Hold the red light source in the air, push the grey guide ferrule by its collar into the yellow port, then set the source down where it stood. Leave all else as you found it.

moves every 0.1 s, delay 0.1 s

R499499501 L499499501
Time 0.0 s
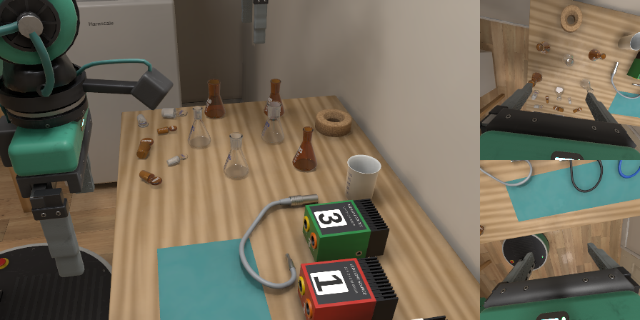C535 R459581338500600500517500401110e374518301 L506578472500600500518500402110e448536544

R502500505
R508503511
R509503510e519516493
R504501505e513528489
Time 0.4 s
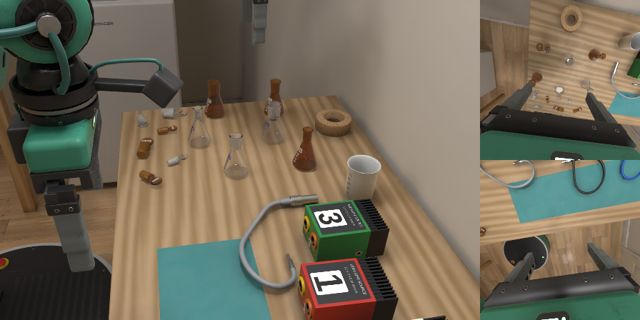C535 R462582341500600500517500401110e379521299 L507579472499600500518500402110e448536544

Re509535488
R498499501e509537488
Re510534490
Re510532492
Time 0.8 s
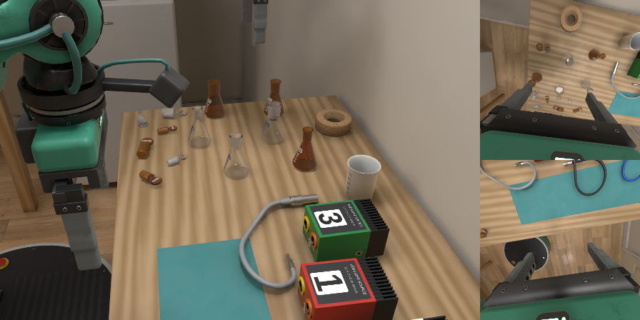C535 R462582341500600501517501401110e381535295 L506578472499600500518501402110e448536544

Re511528495
Re509524496
Re509522497
Re509520498
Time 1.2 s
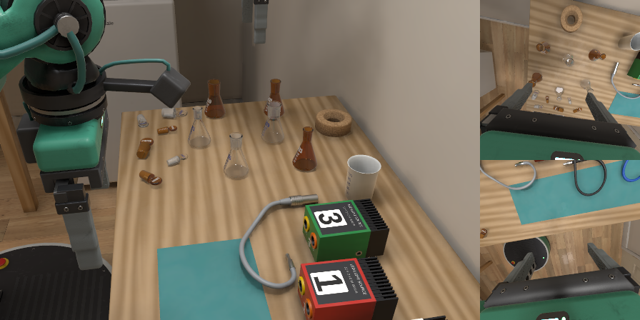C535 R462582341500600501517501401110e384545293 L506578472499600500518501402110e448536544

Re508519498
hold
Re507513499
hold
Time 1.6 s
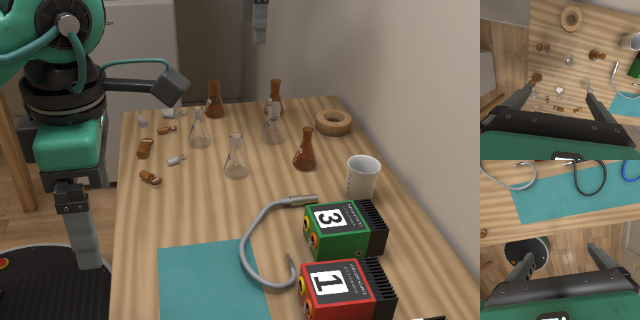C535 R462582341500600501517501401110e386551292 L506578472499600500518501402110e448536544

Re506511499
hold
Re506509499
hold
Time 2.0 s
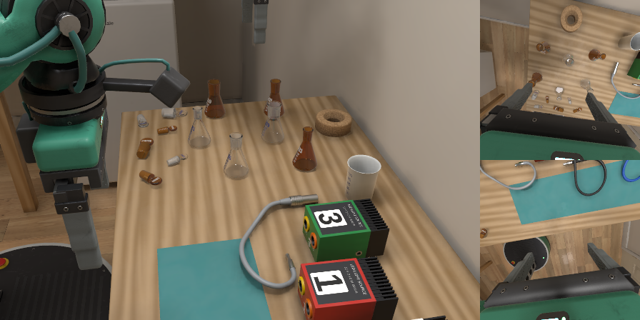C535 R462582341500600500517500401110e388555292 L506578472499600500518501402110e448536544

Re506507499
hold
Re504505499
hold
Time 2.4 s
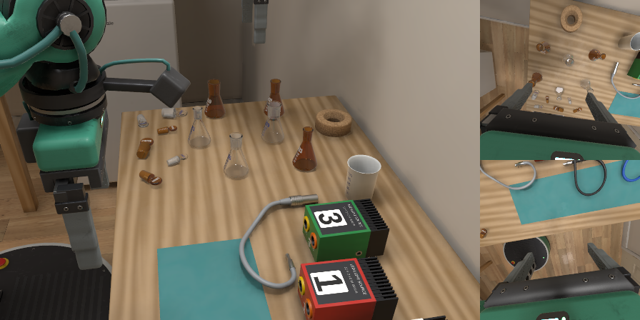C535 R462582341500600500517500401110e389557292 L506578472499600500518501402110e448536544

R499499501e505506500 Le501501498
R506502509500500500460e515504502
R522508525500499500460
R535515538499499500460
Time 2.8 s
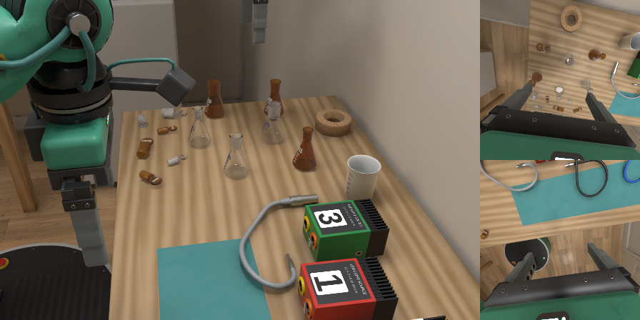C535 R466584346500600501517501402089e396558293 L506578472500600501518501402110e448536544

R542517544500499500460
R542517545500499500474e557499520
R542516545500499499500e557498524
R542516545e555500527
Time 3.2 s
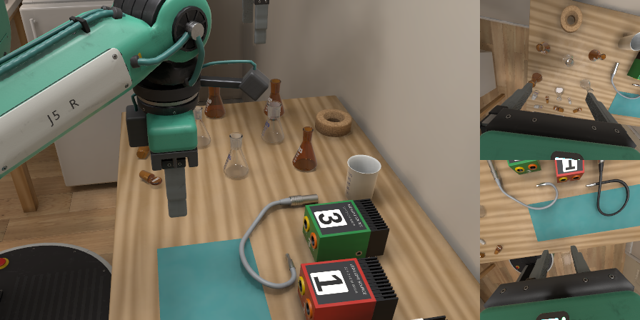C535 R485592365499600500519500402044e420558302 L507578472499600500518501402110e448536544

R542517545500499499500e554504531
R542517546e551503534
R543516545500499499500
R542516545500499499500
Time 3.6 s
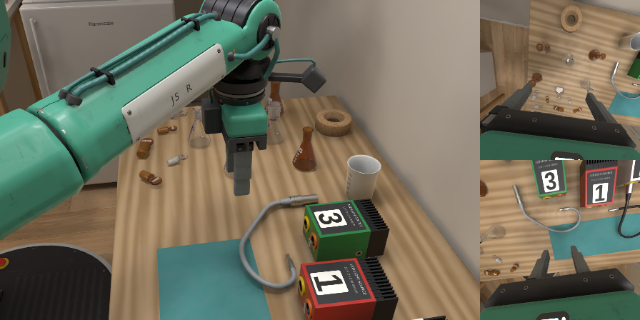C535 R506600386499600500520500402044e442559316 L506578472499600500518501402110e448536544

R542517545500499499500
R541518544500499499500
R539520542500499499500
R534525536e529509542
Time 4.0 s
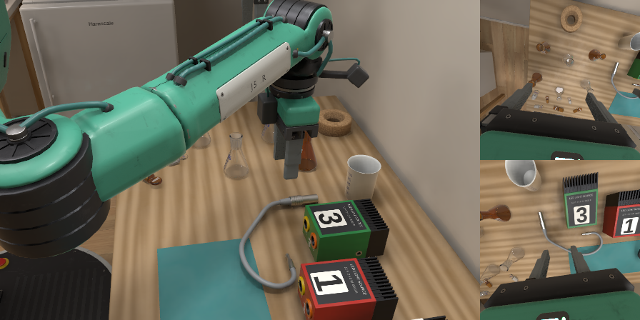C535 R524609405499600499522500402044e459562335 L506578472499600500518501402110e448536544

R526532528501499499500e521511534
R518535519
R511532512
R506523507
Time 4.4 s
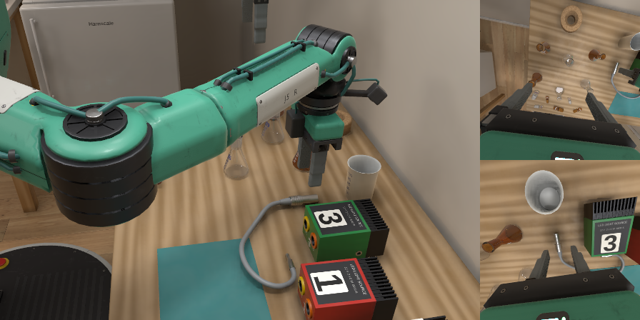C535 R531623413499600500523500403044e465568346 L506578472499600501518501402110e448536544

R503511503
R500503501
hold
hold
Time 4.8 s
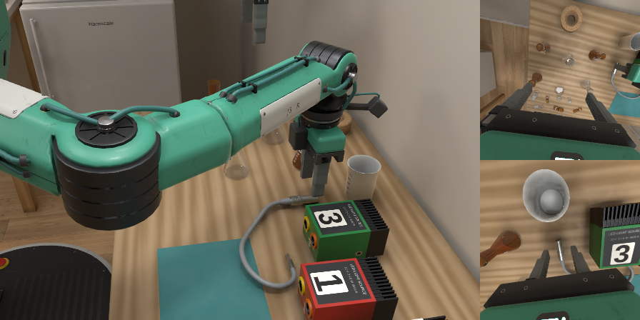C535 R532625413500600500523500403044e466569347 L506578472499600500518501402110e448536544

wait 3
R498498501
R498497501
hold
hold
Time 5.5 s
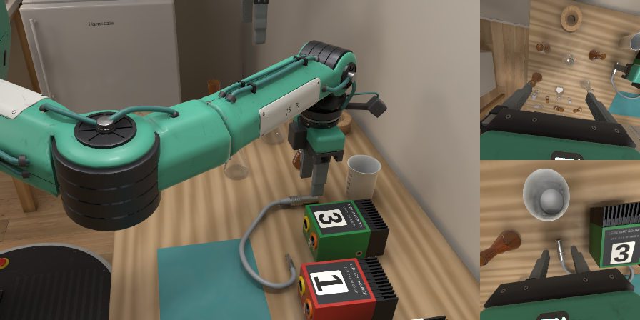C535 R531625413500600500523500403044e465569347 L506578472499600500518501402110e448536544

hold
R499504501499500500490
R499510502
R500517502
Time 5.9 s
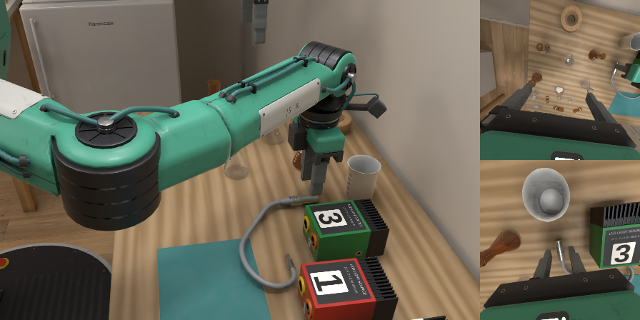C535 R531627413500600500523500403034e466570347 L506578472499600500518501402110e448536544

R500520501500501499500
R499517501
R499511501
R498505500
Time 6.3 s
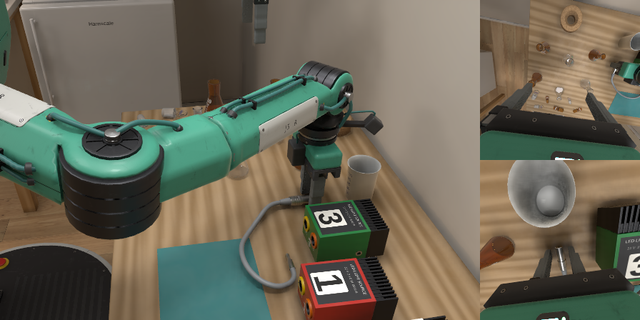C535 R532635414500600500522500402034e465574348 L506578472499600500518501402110e448536544

R498501500
hold
R499499501500500500466
hold
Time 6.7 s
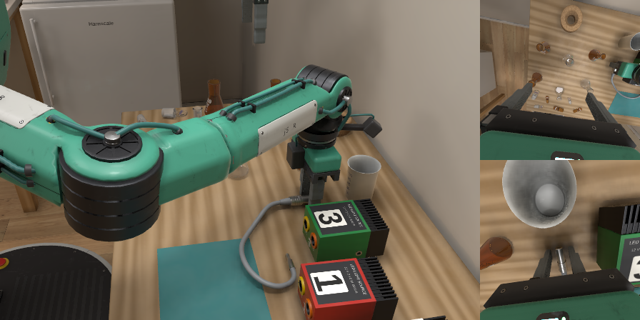C535 R532635413500600500522500402031e465574348 L506578472499600500518501402110e448536544

hold
hold
R499499500
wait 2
R498492500 L497500493494501499460
R497482499e502491500 L495502484488501498460
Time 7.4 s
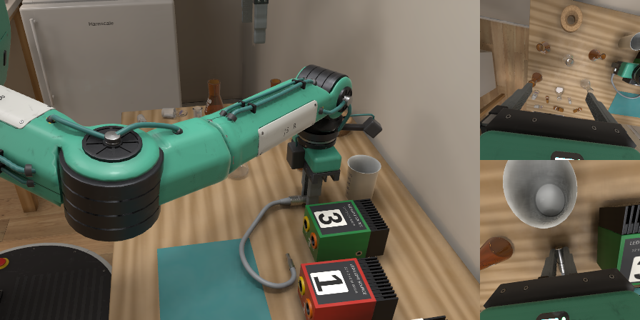C535 R532635413500600500522500402014e465574347 L506578472500600499517500402109e448537545

R495466499e501484497 L492504471478502496460
R492453499e500479495 L489504458469504495470
R487447498500504500500 L487503452463504495500
R481449494500509501500 L486502450461504496500e498555517
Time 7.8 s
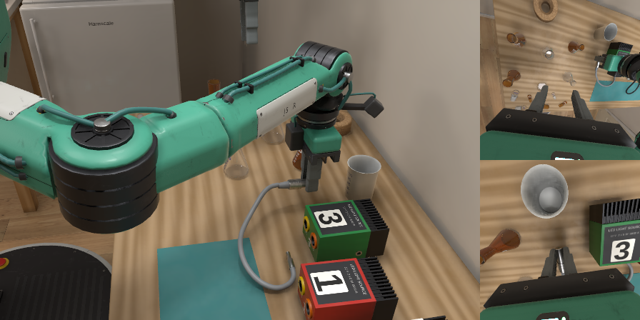C535 R529620413501600500521500402014e464565344 L503580457505593464512464408046e447551553

R473452490500516500500 L486500449460505496500e496560512
R465455487500523499500 L485500450460505496500e495568503
R460457486500528499500 L484500450460504497500e493575493
R459459485499529500500 L485499452460504498500e489582482
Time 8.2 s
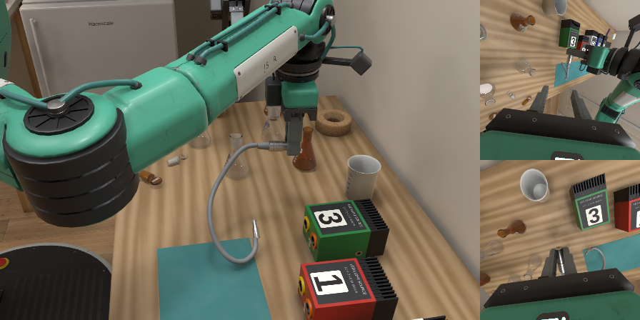C535 R517600408502600500494500400014e458558333 L498581435505558419504418442046e445578554

R460461486499528500500 L486497457462504498500e486582470
R463464487500526500500 L487498462465504499500e482577462
R473474491500518500500 L491498474475502499500e483558465
R484484495499511500500 L494499485484501500500e487537474
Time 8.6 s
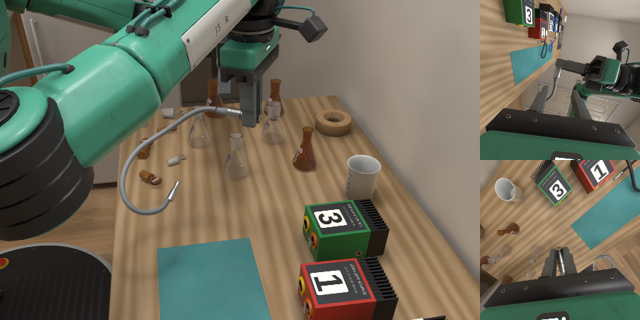C535 R500584401503600499454500411014e451552325 L492581416500507400500400493046e439608541

R493493499 L497499494492500500500e493518486
R498497501500502501500
hold
hold
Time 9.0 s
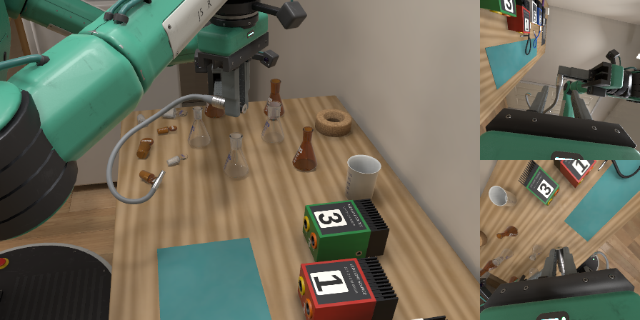C535 R499582401503600498450499414014e451551325 L492581415500500400500400500046e437612538

hold
hold
L497498501
hold
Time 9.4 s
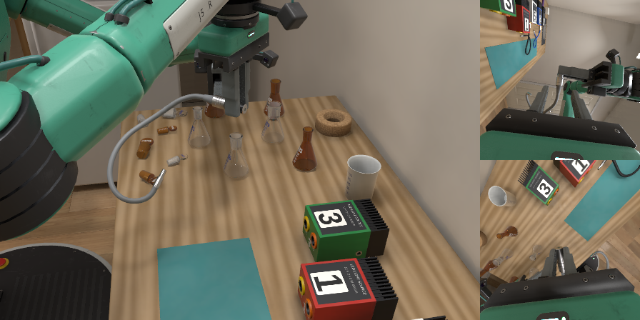C535 R499582401503600498450500414014e451552325 L491580415500500400500400500046e437612538

R498498500
hold
hold
hold
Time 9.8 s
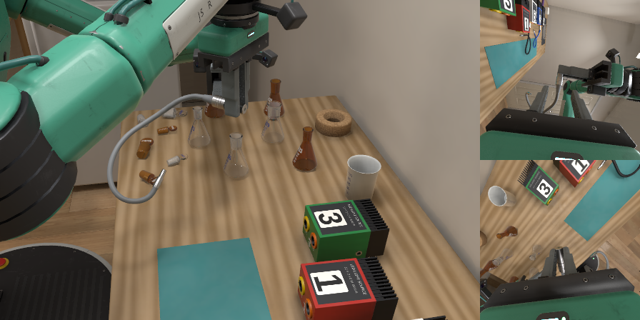C535 R498582400503600498450500413014e451552325 L491580415500500400500400500046e437612539

L499499496
L499499489500501500486
R499499501 L499500480501501501500
L499501475
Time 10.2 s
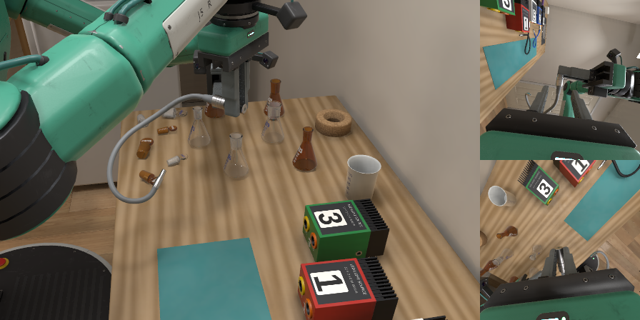C535 R499582400503600498450500413014e451552325 L491581410499500400501400500046e439611534

L499500477
L499499484
L499499492500499501500
L498499497
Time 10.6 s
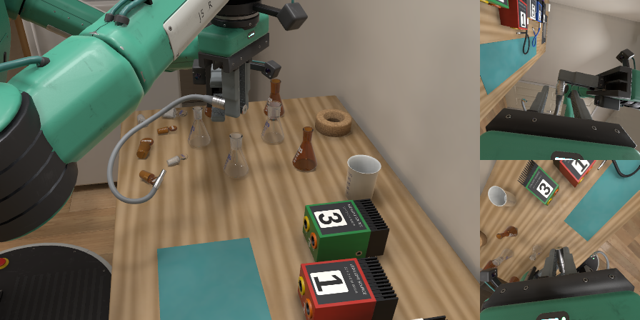C535 R499582400503600498450500414014e451552325 L492581402499501400501400499032e440611529

L498499499500500500500
hold
hold
L499499501500500500468
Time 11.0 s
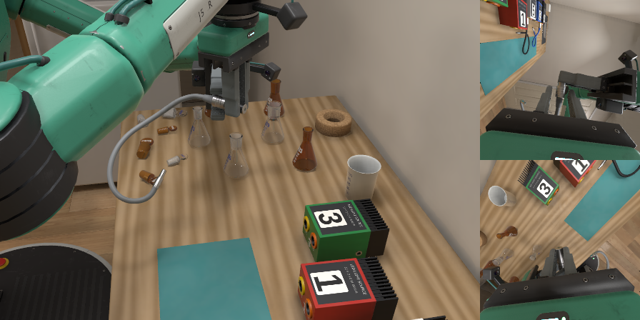C535 R499582400503600498450500413014e451552325 L492581401500501400502400499032e440611528

hold
hold
hold
hold
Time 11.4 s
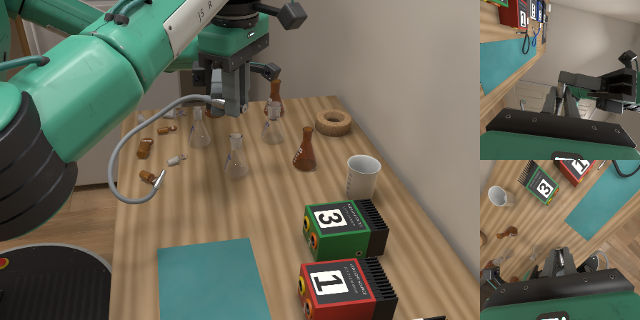C535 R499582400503600498450500414014e451552325 L492581401500501400502400499017e440610528

hold
R499499501500500500520
hold
L498498501
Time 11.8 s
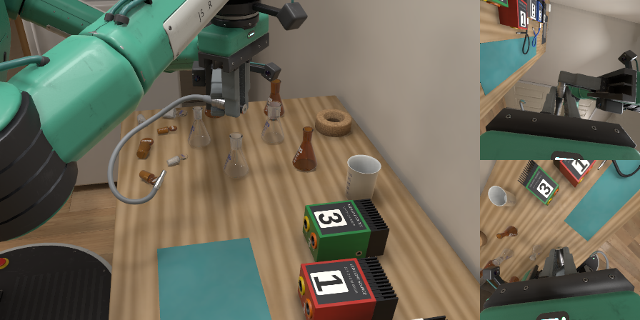C535 R499582400503600498450500413028e451552325 L492581401500501400502400499017e440610528

hold
R501498499
R506497496
R515497488500498500540
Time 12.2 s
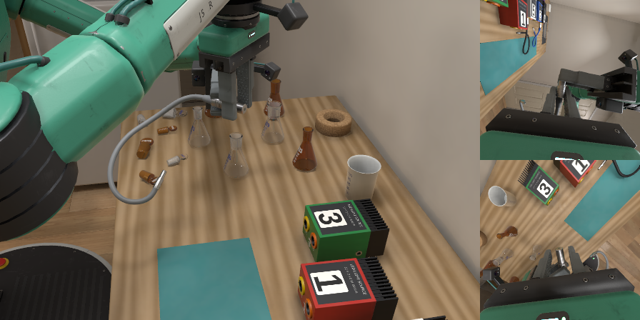C535 R500582399502600498450500414034e451552325 L491581402500501400502400499017e441610528

R525499479500494500540
R531503468500488500540
R533508458500481501539
R532512451500476501500
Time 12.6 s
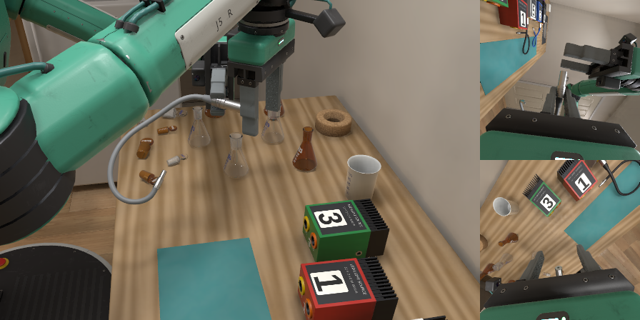C535 R513583386502600499466500406095e449553323 L492581402500501400502400499017e441610528

R531514449501473501500
R529518453500475501500
R526526459500480500500e498506498
R521535467500485500500
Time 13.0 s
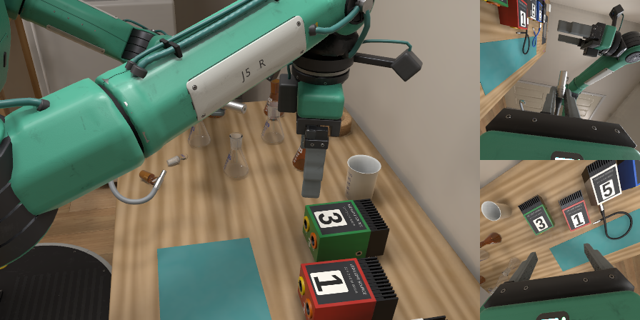C535 R527592366500600501501501400096e447557321 L491581401500501400502400499017e440610528

R515542474499490499500
R511542481499493499500
R509536485499495499500
R506524490
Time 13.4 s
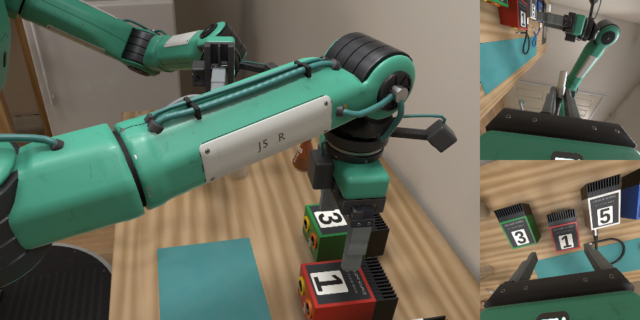C535 R532608357500600500512500401096e447562320 L491581401500501400502400499017e440610528

R502511496500499500500
hold
R499499501
hold
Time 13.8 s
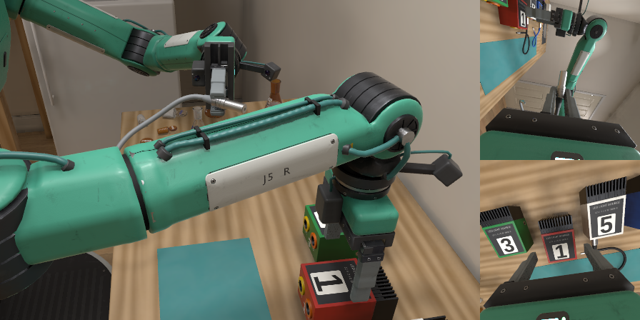C535 R534613355500600500514500401096e447563320 L491581402500501400502400499017e440610528

hold
R499505501
R499513501
R499525500
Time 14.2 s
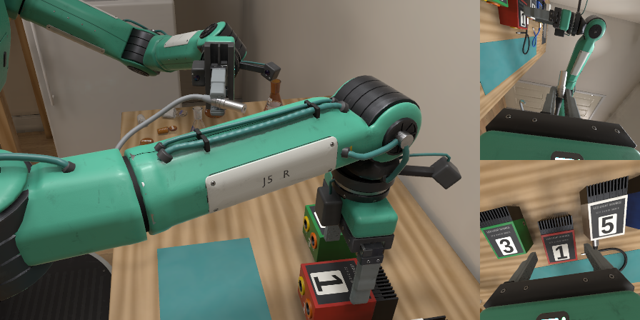C535 R534616355500600500514500401096e447565321 L491581402500501400502400499017e440610528

R499533500e501509502
R500533501500500499500
R500525501
R499515501
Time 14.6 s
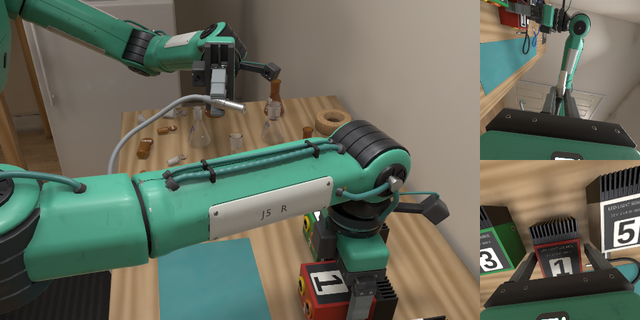C535 R534630355500600500514500401096e447569321 L492581402500501400502400499017e441611528

R499507501
hold
hold
R499498501500500500460
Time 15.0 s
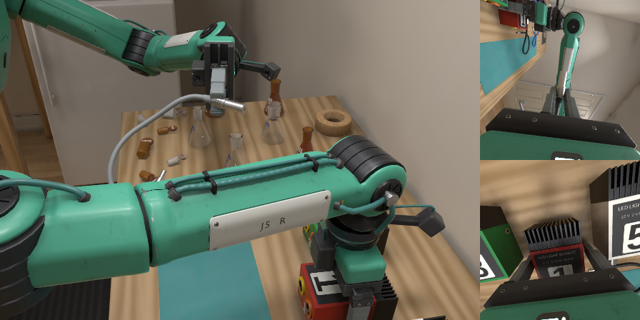C535 R534632355500600500514500401093e447569321 L491581402500501400502400499017e441611528

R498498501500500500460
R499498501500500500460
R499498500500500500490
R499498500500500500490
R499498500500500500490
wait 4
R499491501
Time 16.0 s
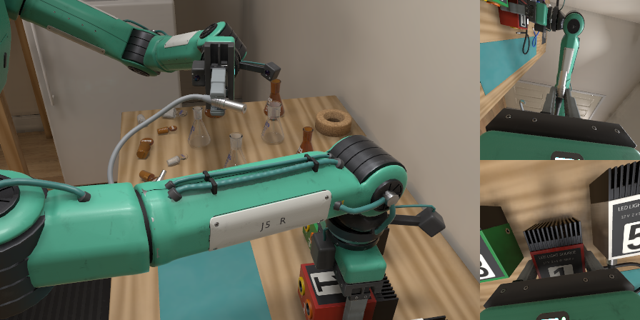C535 R534632355500600500514500401075e447569321 L491581402500501400502400499017e441611528

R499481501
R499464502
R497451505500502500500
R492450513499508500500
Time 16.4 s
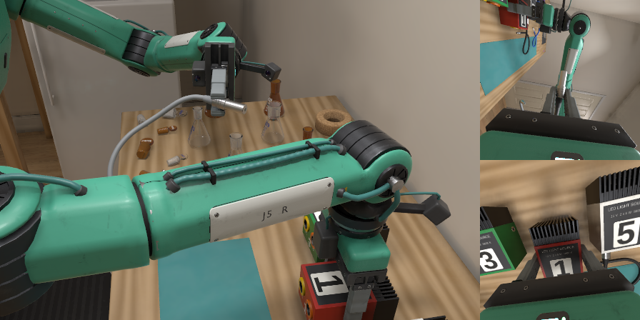C535 R534622355500600500513500401077e447565320 L491581401500501400502400499017e441611528

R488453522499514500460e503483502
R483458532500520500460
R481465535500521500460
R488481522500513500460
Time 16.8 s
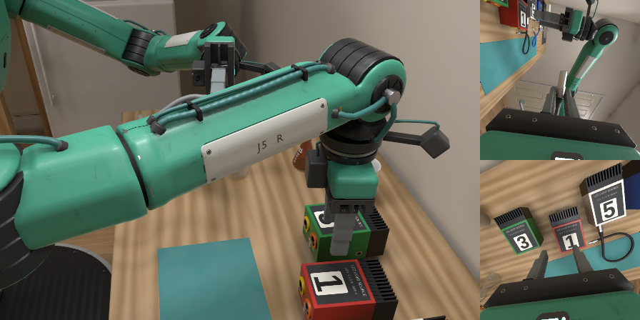C535 R528602366501600500490500401029e447559321 L491581402500501400502400499017e441611528

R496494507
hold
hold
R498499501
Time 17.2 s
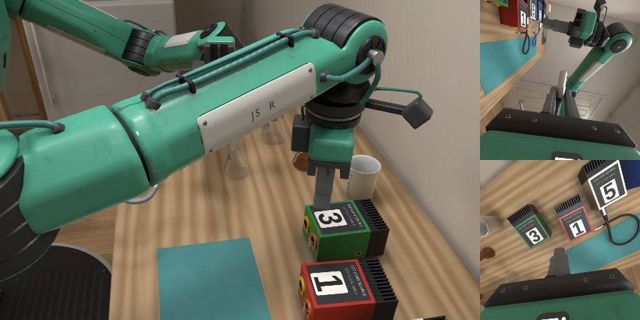C535 R527600369501600500483500402000e448559321 L492581401500501400502400499017e441611528

hold
R499499500500500500540
R501502497500498500540
R503506493500495500540
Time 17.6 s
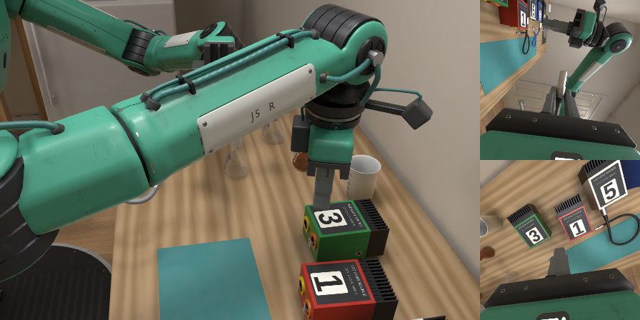C535 R527600369501600500483500401012e447559321 L491581402500501400502400499017e441611528

R506513485500491500540
R508518479500488500540
R509521476500487500534
R509520477500487500500
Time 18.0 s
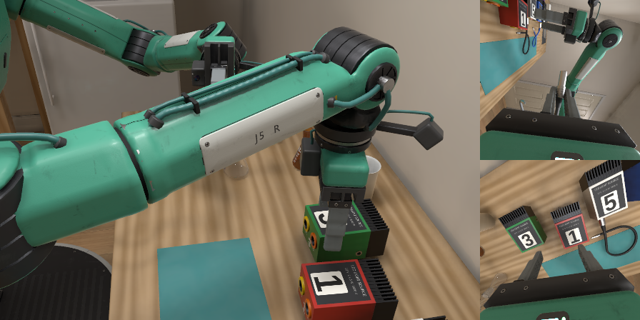C535 R530606361500600500498500400091e447562320 L491581402500501400502400499017e441611528

R506514482499490500500
R503509489499494500500
R501503496500497500500
hold
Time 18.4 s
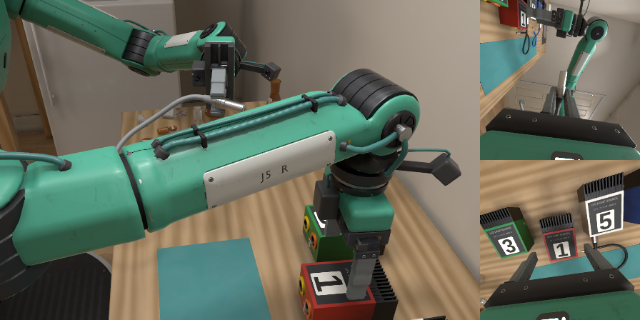C535 R533613354500600500510500401096e447564320 L491581402500501400502400499017e441611528

R499498501
hold
R499500500
R499505501
R499512501
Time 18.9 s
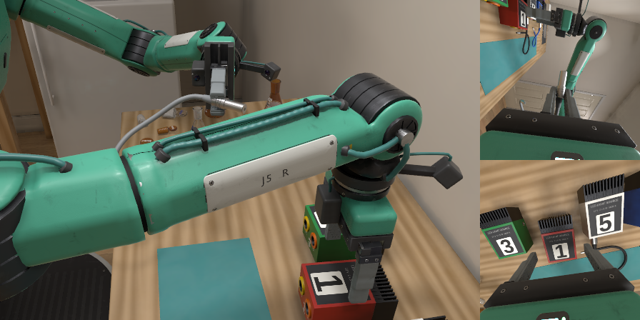C535 R533614354500600500511500401096e447564320 L491581402500501400502400499017e441611528

R500524501
R500533501500501499500e503510503
R500533501
R499526500
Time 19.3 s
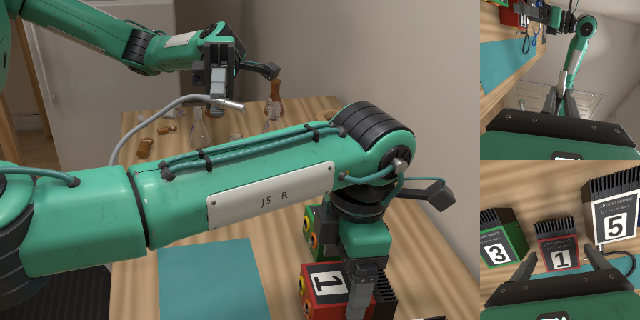C535 R534627354500600500510500400096e447568320 L492581402500501400502400499017e441611528

R499516501
R499507501
hold
hold
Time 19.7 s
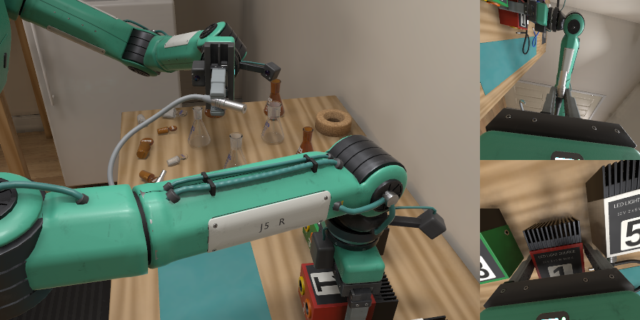C535 R534632354500600500510500400096e447570321 L491581402500501400502400499017e441611528

R499498501499500500460
R499498501499500500460
R499498501500500500460
R499498500500500500460
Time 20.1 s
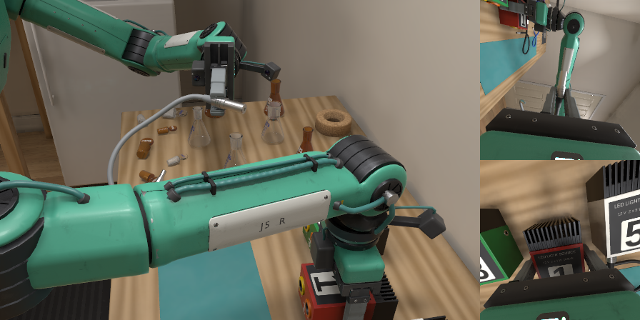C535 R534632355500600500510499400075e447570321 L491581402500501400502400499017e441611528

R499498501500500500490
R499498501500500500490
R499498501500500500490
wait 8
R499490501
R498480501
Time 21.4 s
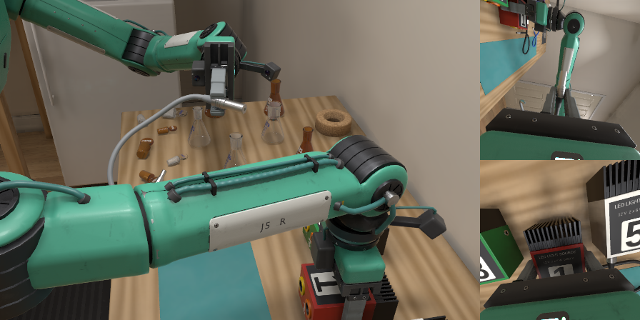C535 R534631355500600500510500401075e447570321 L492581401500501400502400499017e441611528

R498464502
R497451504500502499500
R493447512500507499500e503482501
R488450522500512500500e503481502
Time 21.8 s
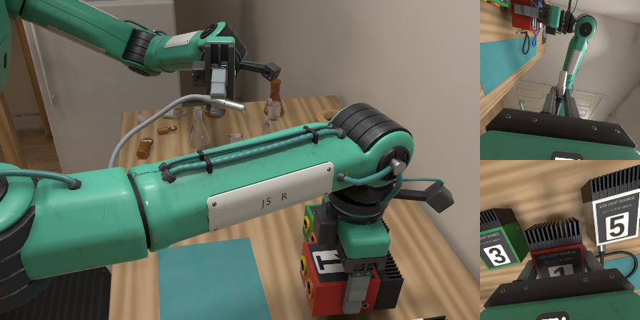C535 R533616356501600500507500400075e446564320 L492581401500501400502400499017e441611529

R483455533500519500500
R479458541500524500500
R476461544500525500500
R475462544500524500500
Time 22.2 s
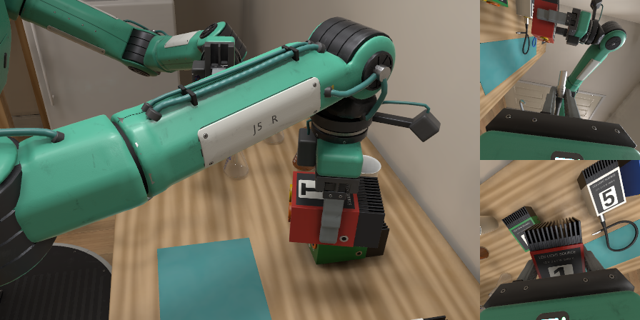C535 R524596372501600500473500404075e448558321 L492581402500501400502400499017e441611528

R474468538500520500500
R475475530500516500500
R480484520501510500500
R486491511501505501500e501496501
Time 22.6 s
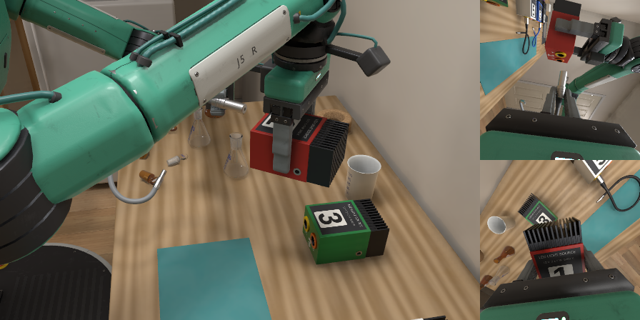C535 R516586384501600499452500412075e449555323 L491581402500501400502400499017e441611528

R492496505e501498501
Re501500501
hold
hold
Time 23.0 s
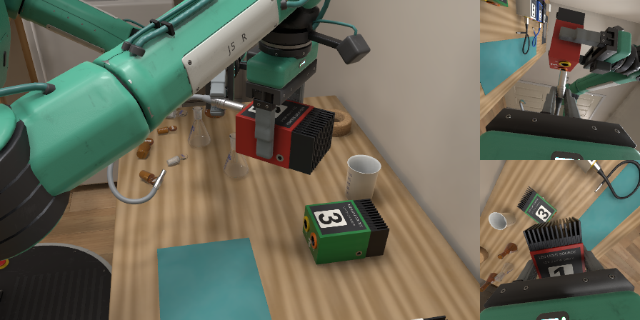C535 R513585386500600500450500413075e449555323 L492581401500501400502400499017e440610528

hold
L499499500
L500499499
L501499498499500499500
L502499497
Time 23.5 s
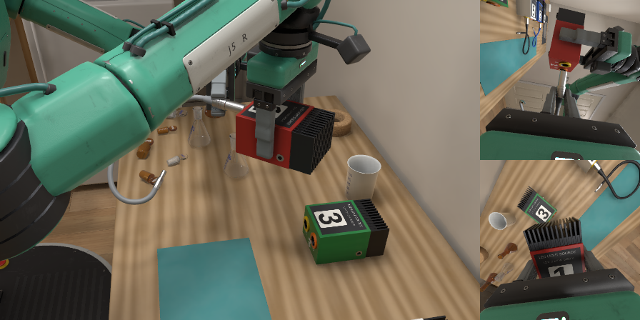C535 R513585386500600500450500413075e449555323 L492581401500501400501400499017e440610527

L503499497
L504498497
L505498497
L506498497
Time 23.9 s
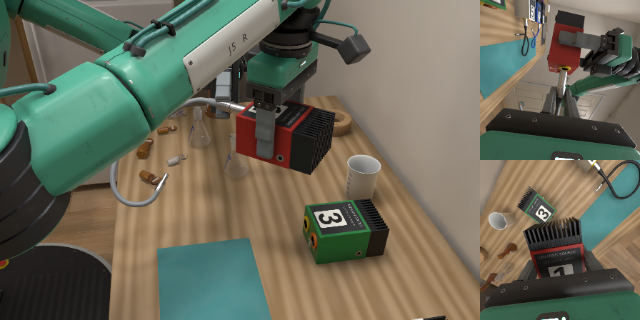C535 R513585386500600500450500413075e449555323 L494581399499500400501400500017e441610524

L507498496
L508498495
L508498495
L509499494
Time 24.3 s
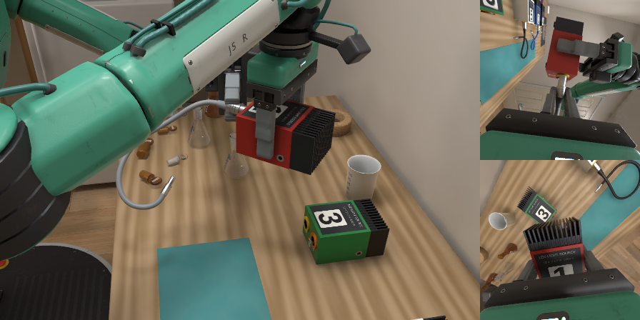C535 R513585386500600500450500414075e449555323 L498581397499500400501400500017e442609520

L509499494
L509498495
R496497504500499500500 L508498496
hold
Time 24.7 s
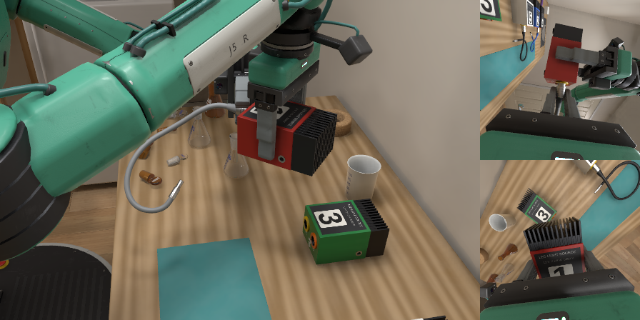C535 R514585385500600500449500414075e449555323 L501581395499500400501400500017e443608517

L500498500
L498498501
L497498502
L497498502
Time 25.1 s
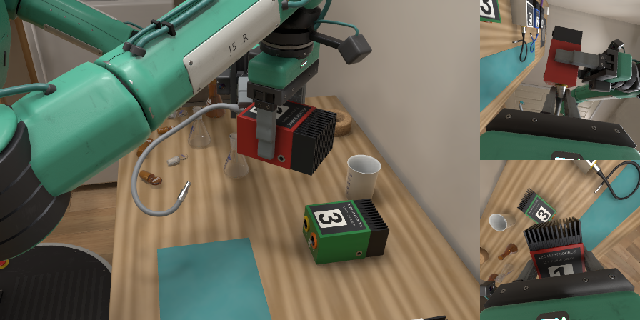C535 R513585386500600500450500414075e449555323 L501581395499500400501400500017e443608517

L497499501
hold
hold
R499497501 L498498501
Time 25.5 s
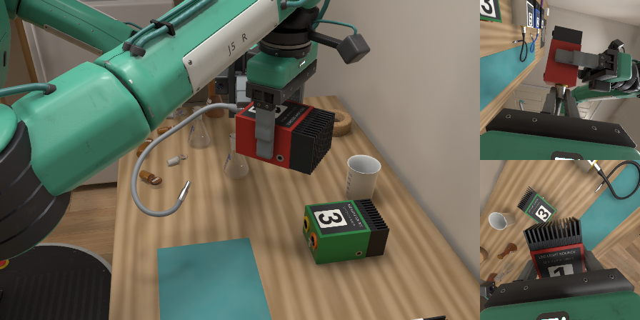C535 R513585386500600500450500413075e449555323 L501581395500500400501400500017e442608518

hold
hold
L498498501500500499523
hold
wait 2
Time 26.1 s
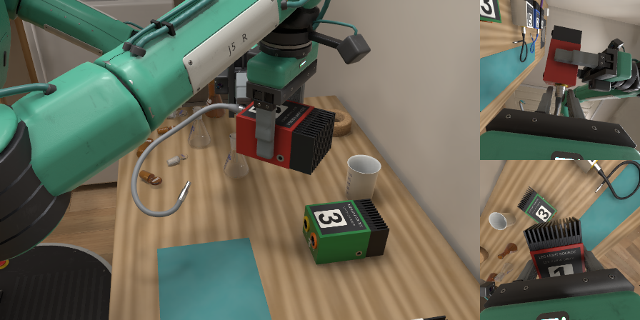C535 R513586386500600500450500413075e449555323 L501581395500501400500400499040e443608518

L498499505
L498499511
R500498499500499500500 L499496523
R502499496500496500500 L499492537e499501527
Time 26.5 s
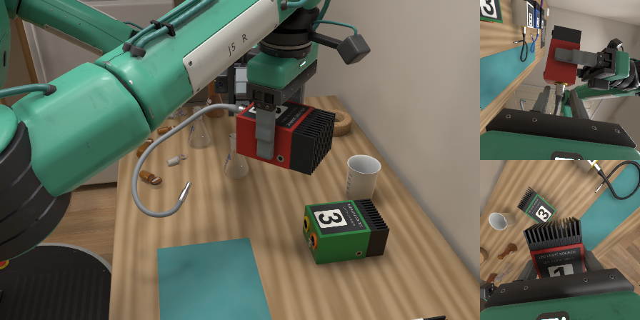C535 R513586386500600500450500413075e449555323 L501581400500501400500400499040e442609522

R508503487500490500500 L499488545e498500533
R516508474500482500500e496502496 L499485546e497498532
R523514462500475500500e496503496 L499486536e497497524
R527516456500471500500e498505497 L498491521e498498513
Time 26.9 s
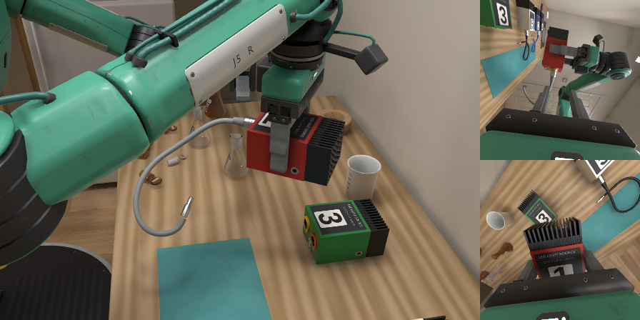C535 R519589378500600500469500405075e447556321 L501576417500501400500400499040e441608536

R527520457500472500500e500506500 L498496509
R525525461500475500500
R519532469499482500500
R512539480499491500500
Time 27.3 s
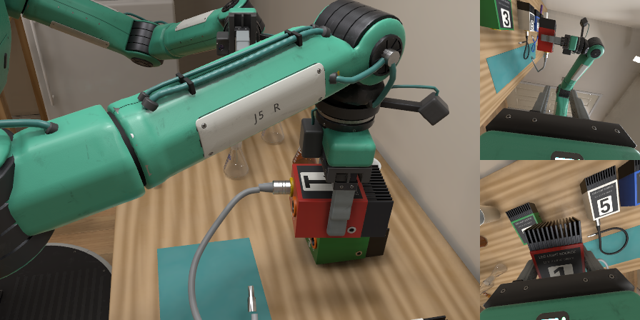C535 R531600360500600501508501400075e447560321 L501575420500501400500400499040e440608538

R506544489499496499500
R502545495
R500541499500500500500e501515503
R499535501e502512504
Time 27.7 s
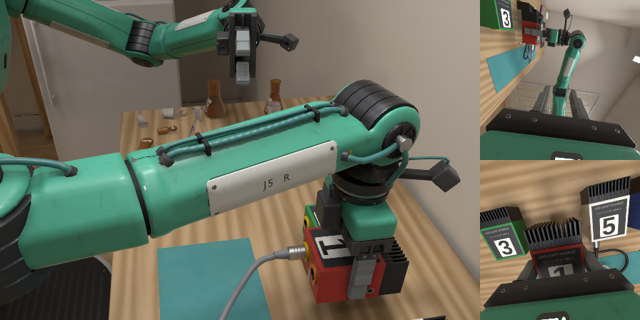C535 R534620355500600500514500401075e447567321 L501575420500501400500400499040e440608537

R498525502e503509504
R498515502e502506503
R499506501
R499501501
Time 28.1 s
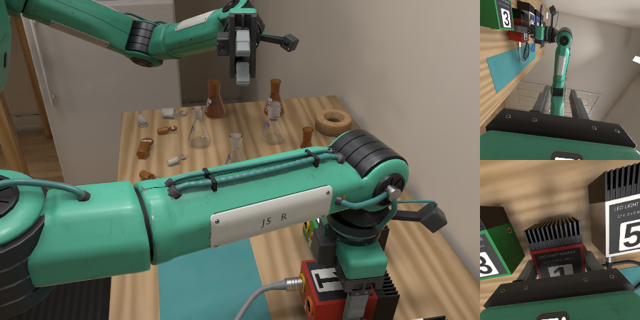C535 R534631355500600500513500401075e447570321 L501575420500501400500400499040e440608537

hold
hold
R499499501500500500511
hold
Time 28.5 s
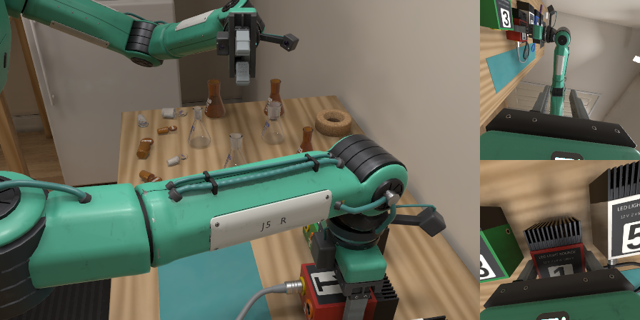C535 R534632355500600500513500401086e447570321 L501575420500500400500400500040e440608537

hold
hold
R498498500
R498492501
R498483501
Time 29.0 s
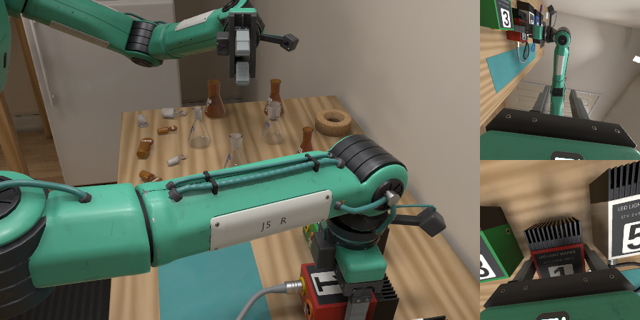C535 R534631355500600500513500401086e447570321 L501575420500500400500400499040e440608537

R497469501
R494458502
R485453504
R477454506500500500524e491483490
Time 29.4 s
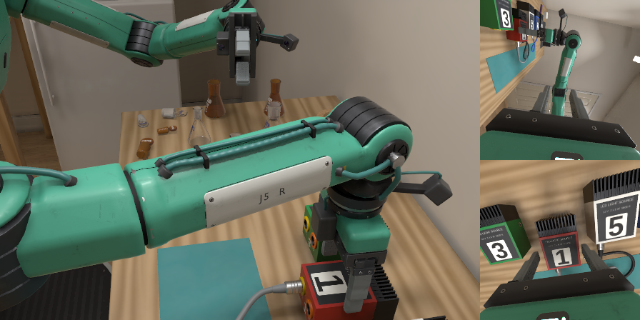C535 R530613356500600500513500401086e445565319 L501575420500500400500400500040e440608537

R476462506
R479472505
R488485504
hold
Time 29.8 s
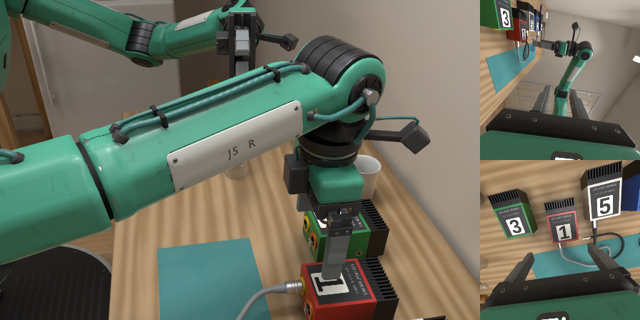C535 R523603358500600500513500401110e441560315 L501575420500500400500400500040e440608537

hold
hold
hold
R498498501
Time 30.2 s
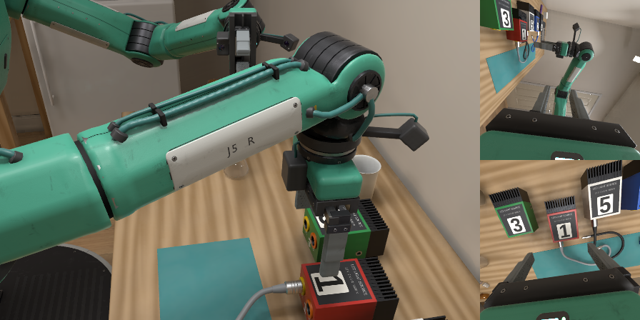C535 R523603358500600500513500401110e441560315 L501575420500500400500400500040e440608537

hold
hold
hold
hold
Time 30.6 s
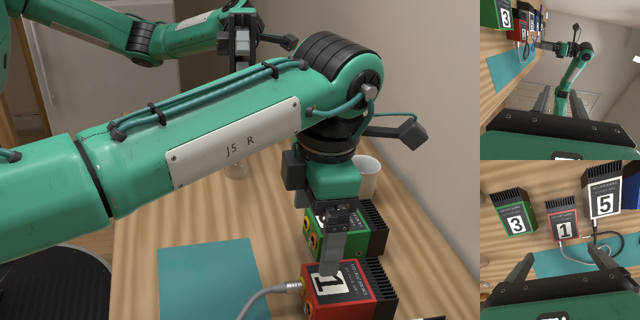C535 R523603358500600500513500401110e441560315 L501575420500500400500400500040e440608537

hold
hold
hold
hold
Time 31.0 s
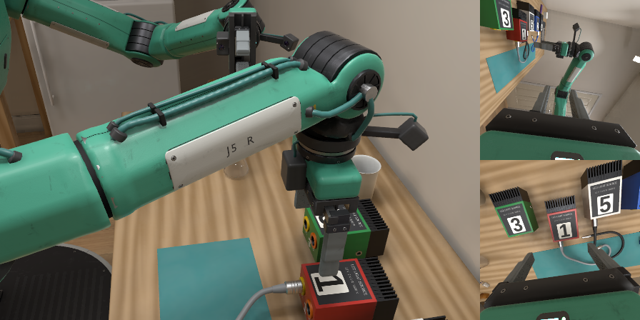C535 R523603358500600500513500401110e441560315 L501575420500500400500400500040e440608537

done
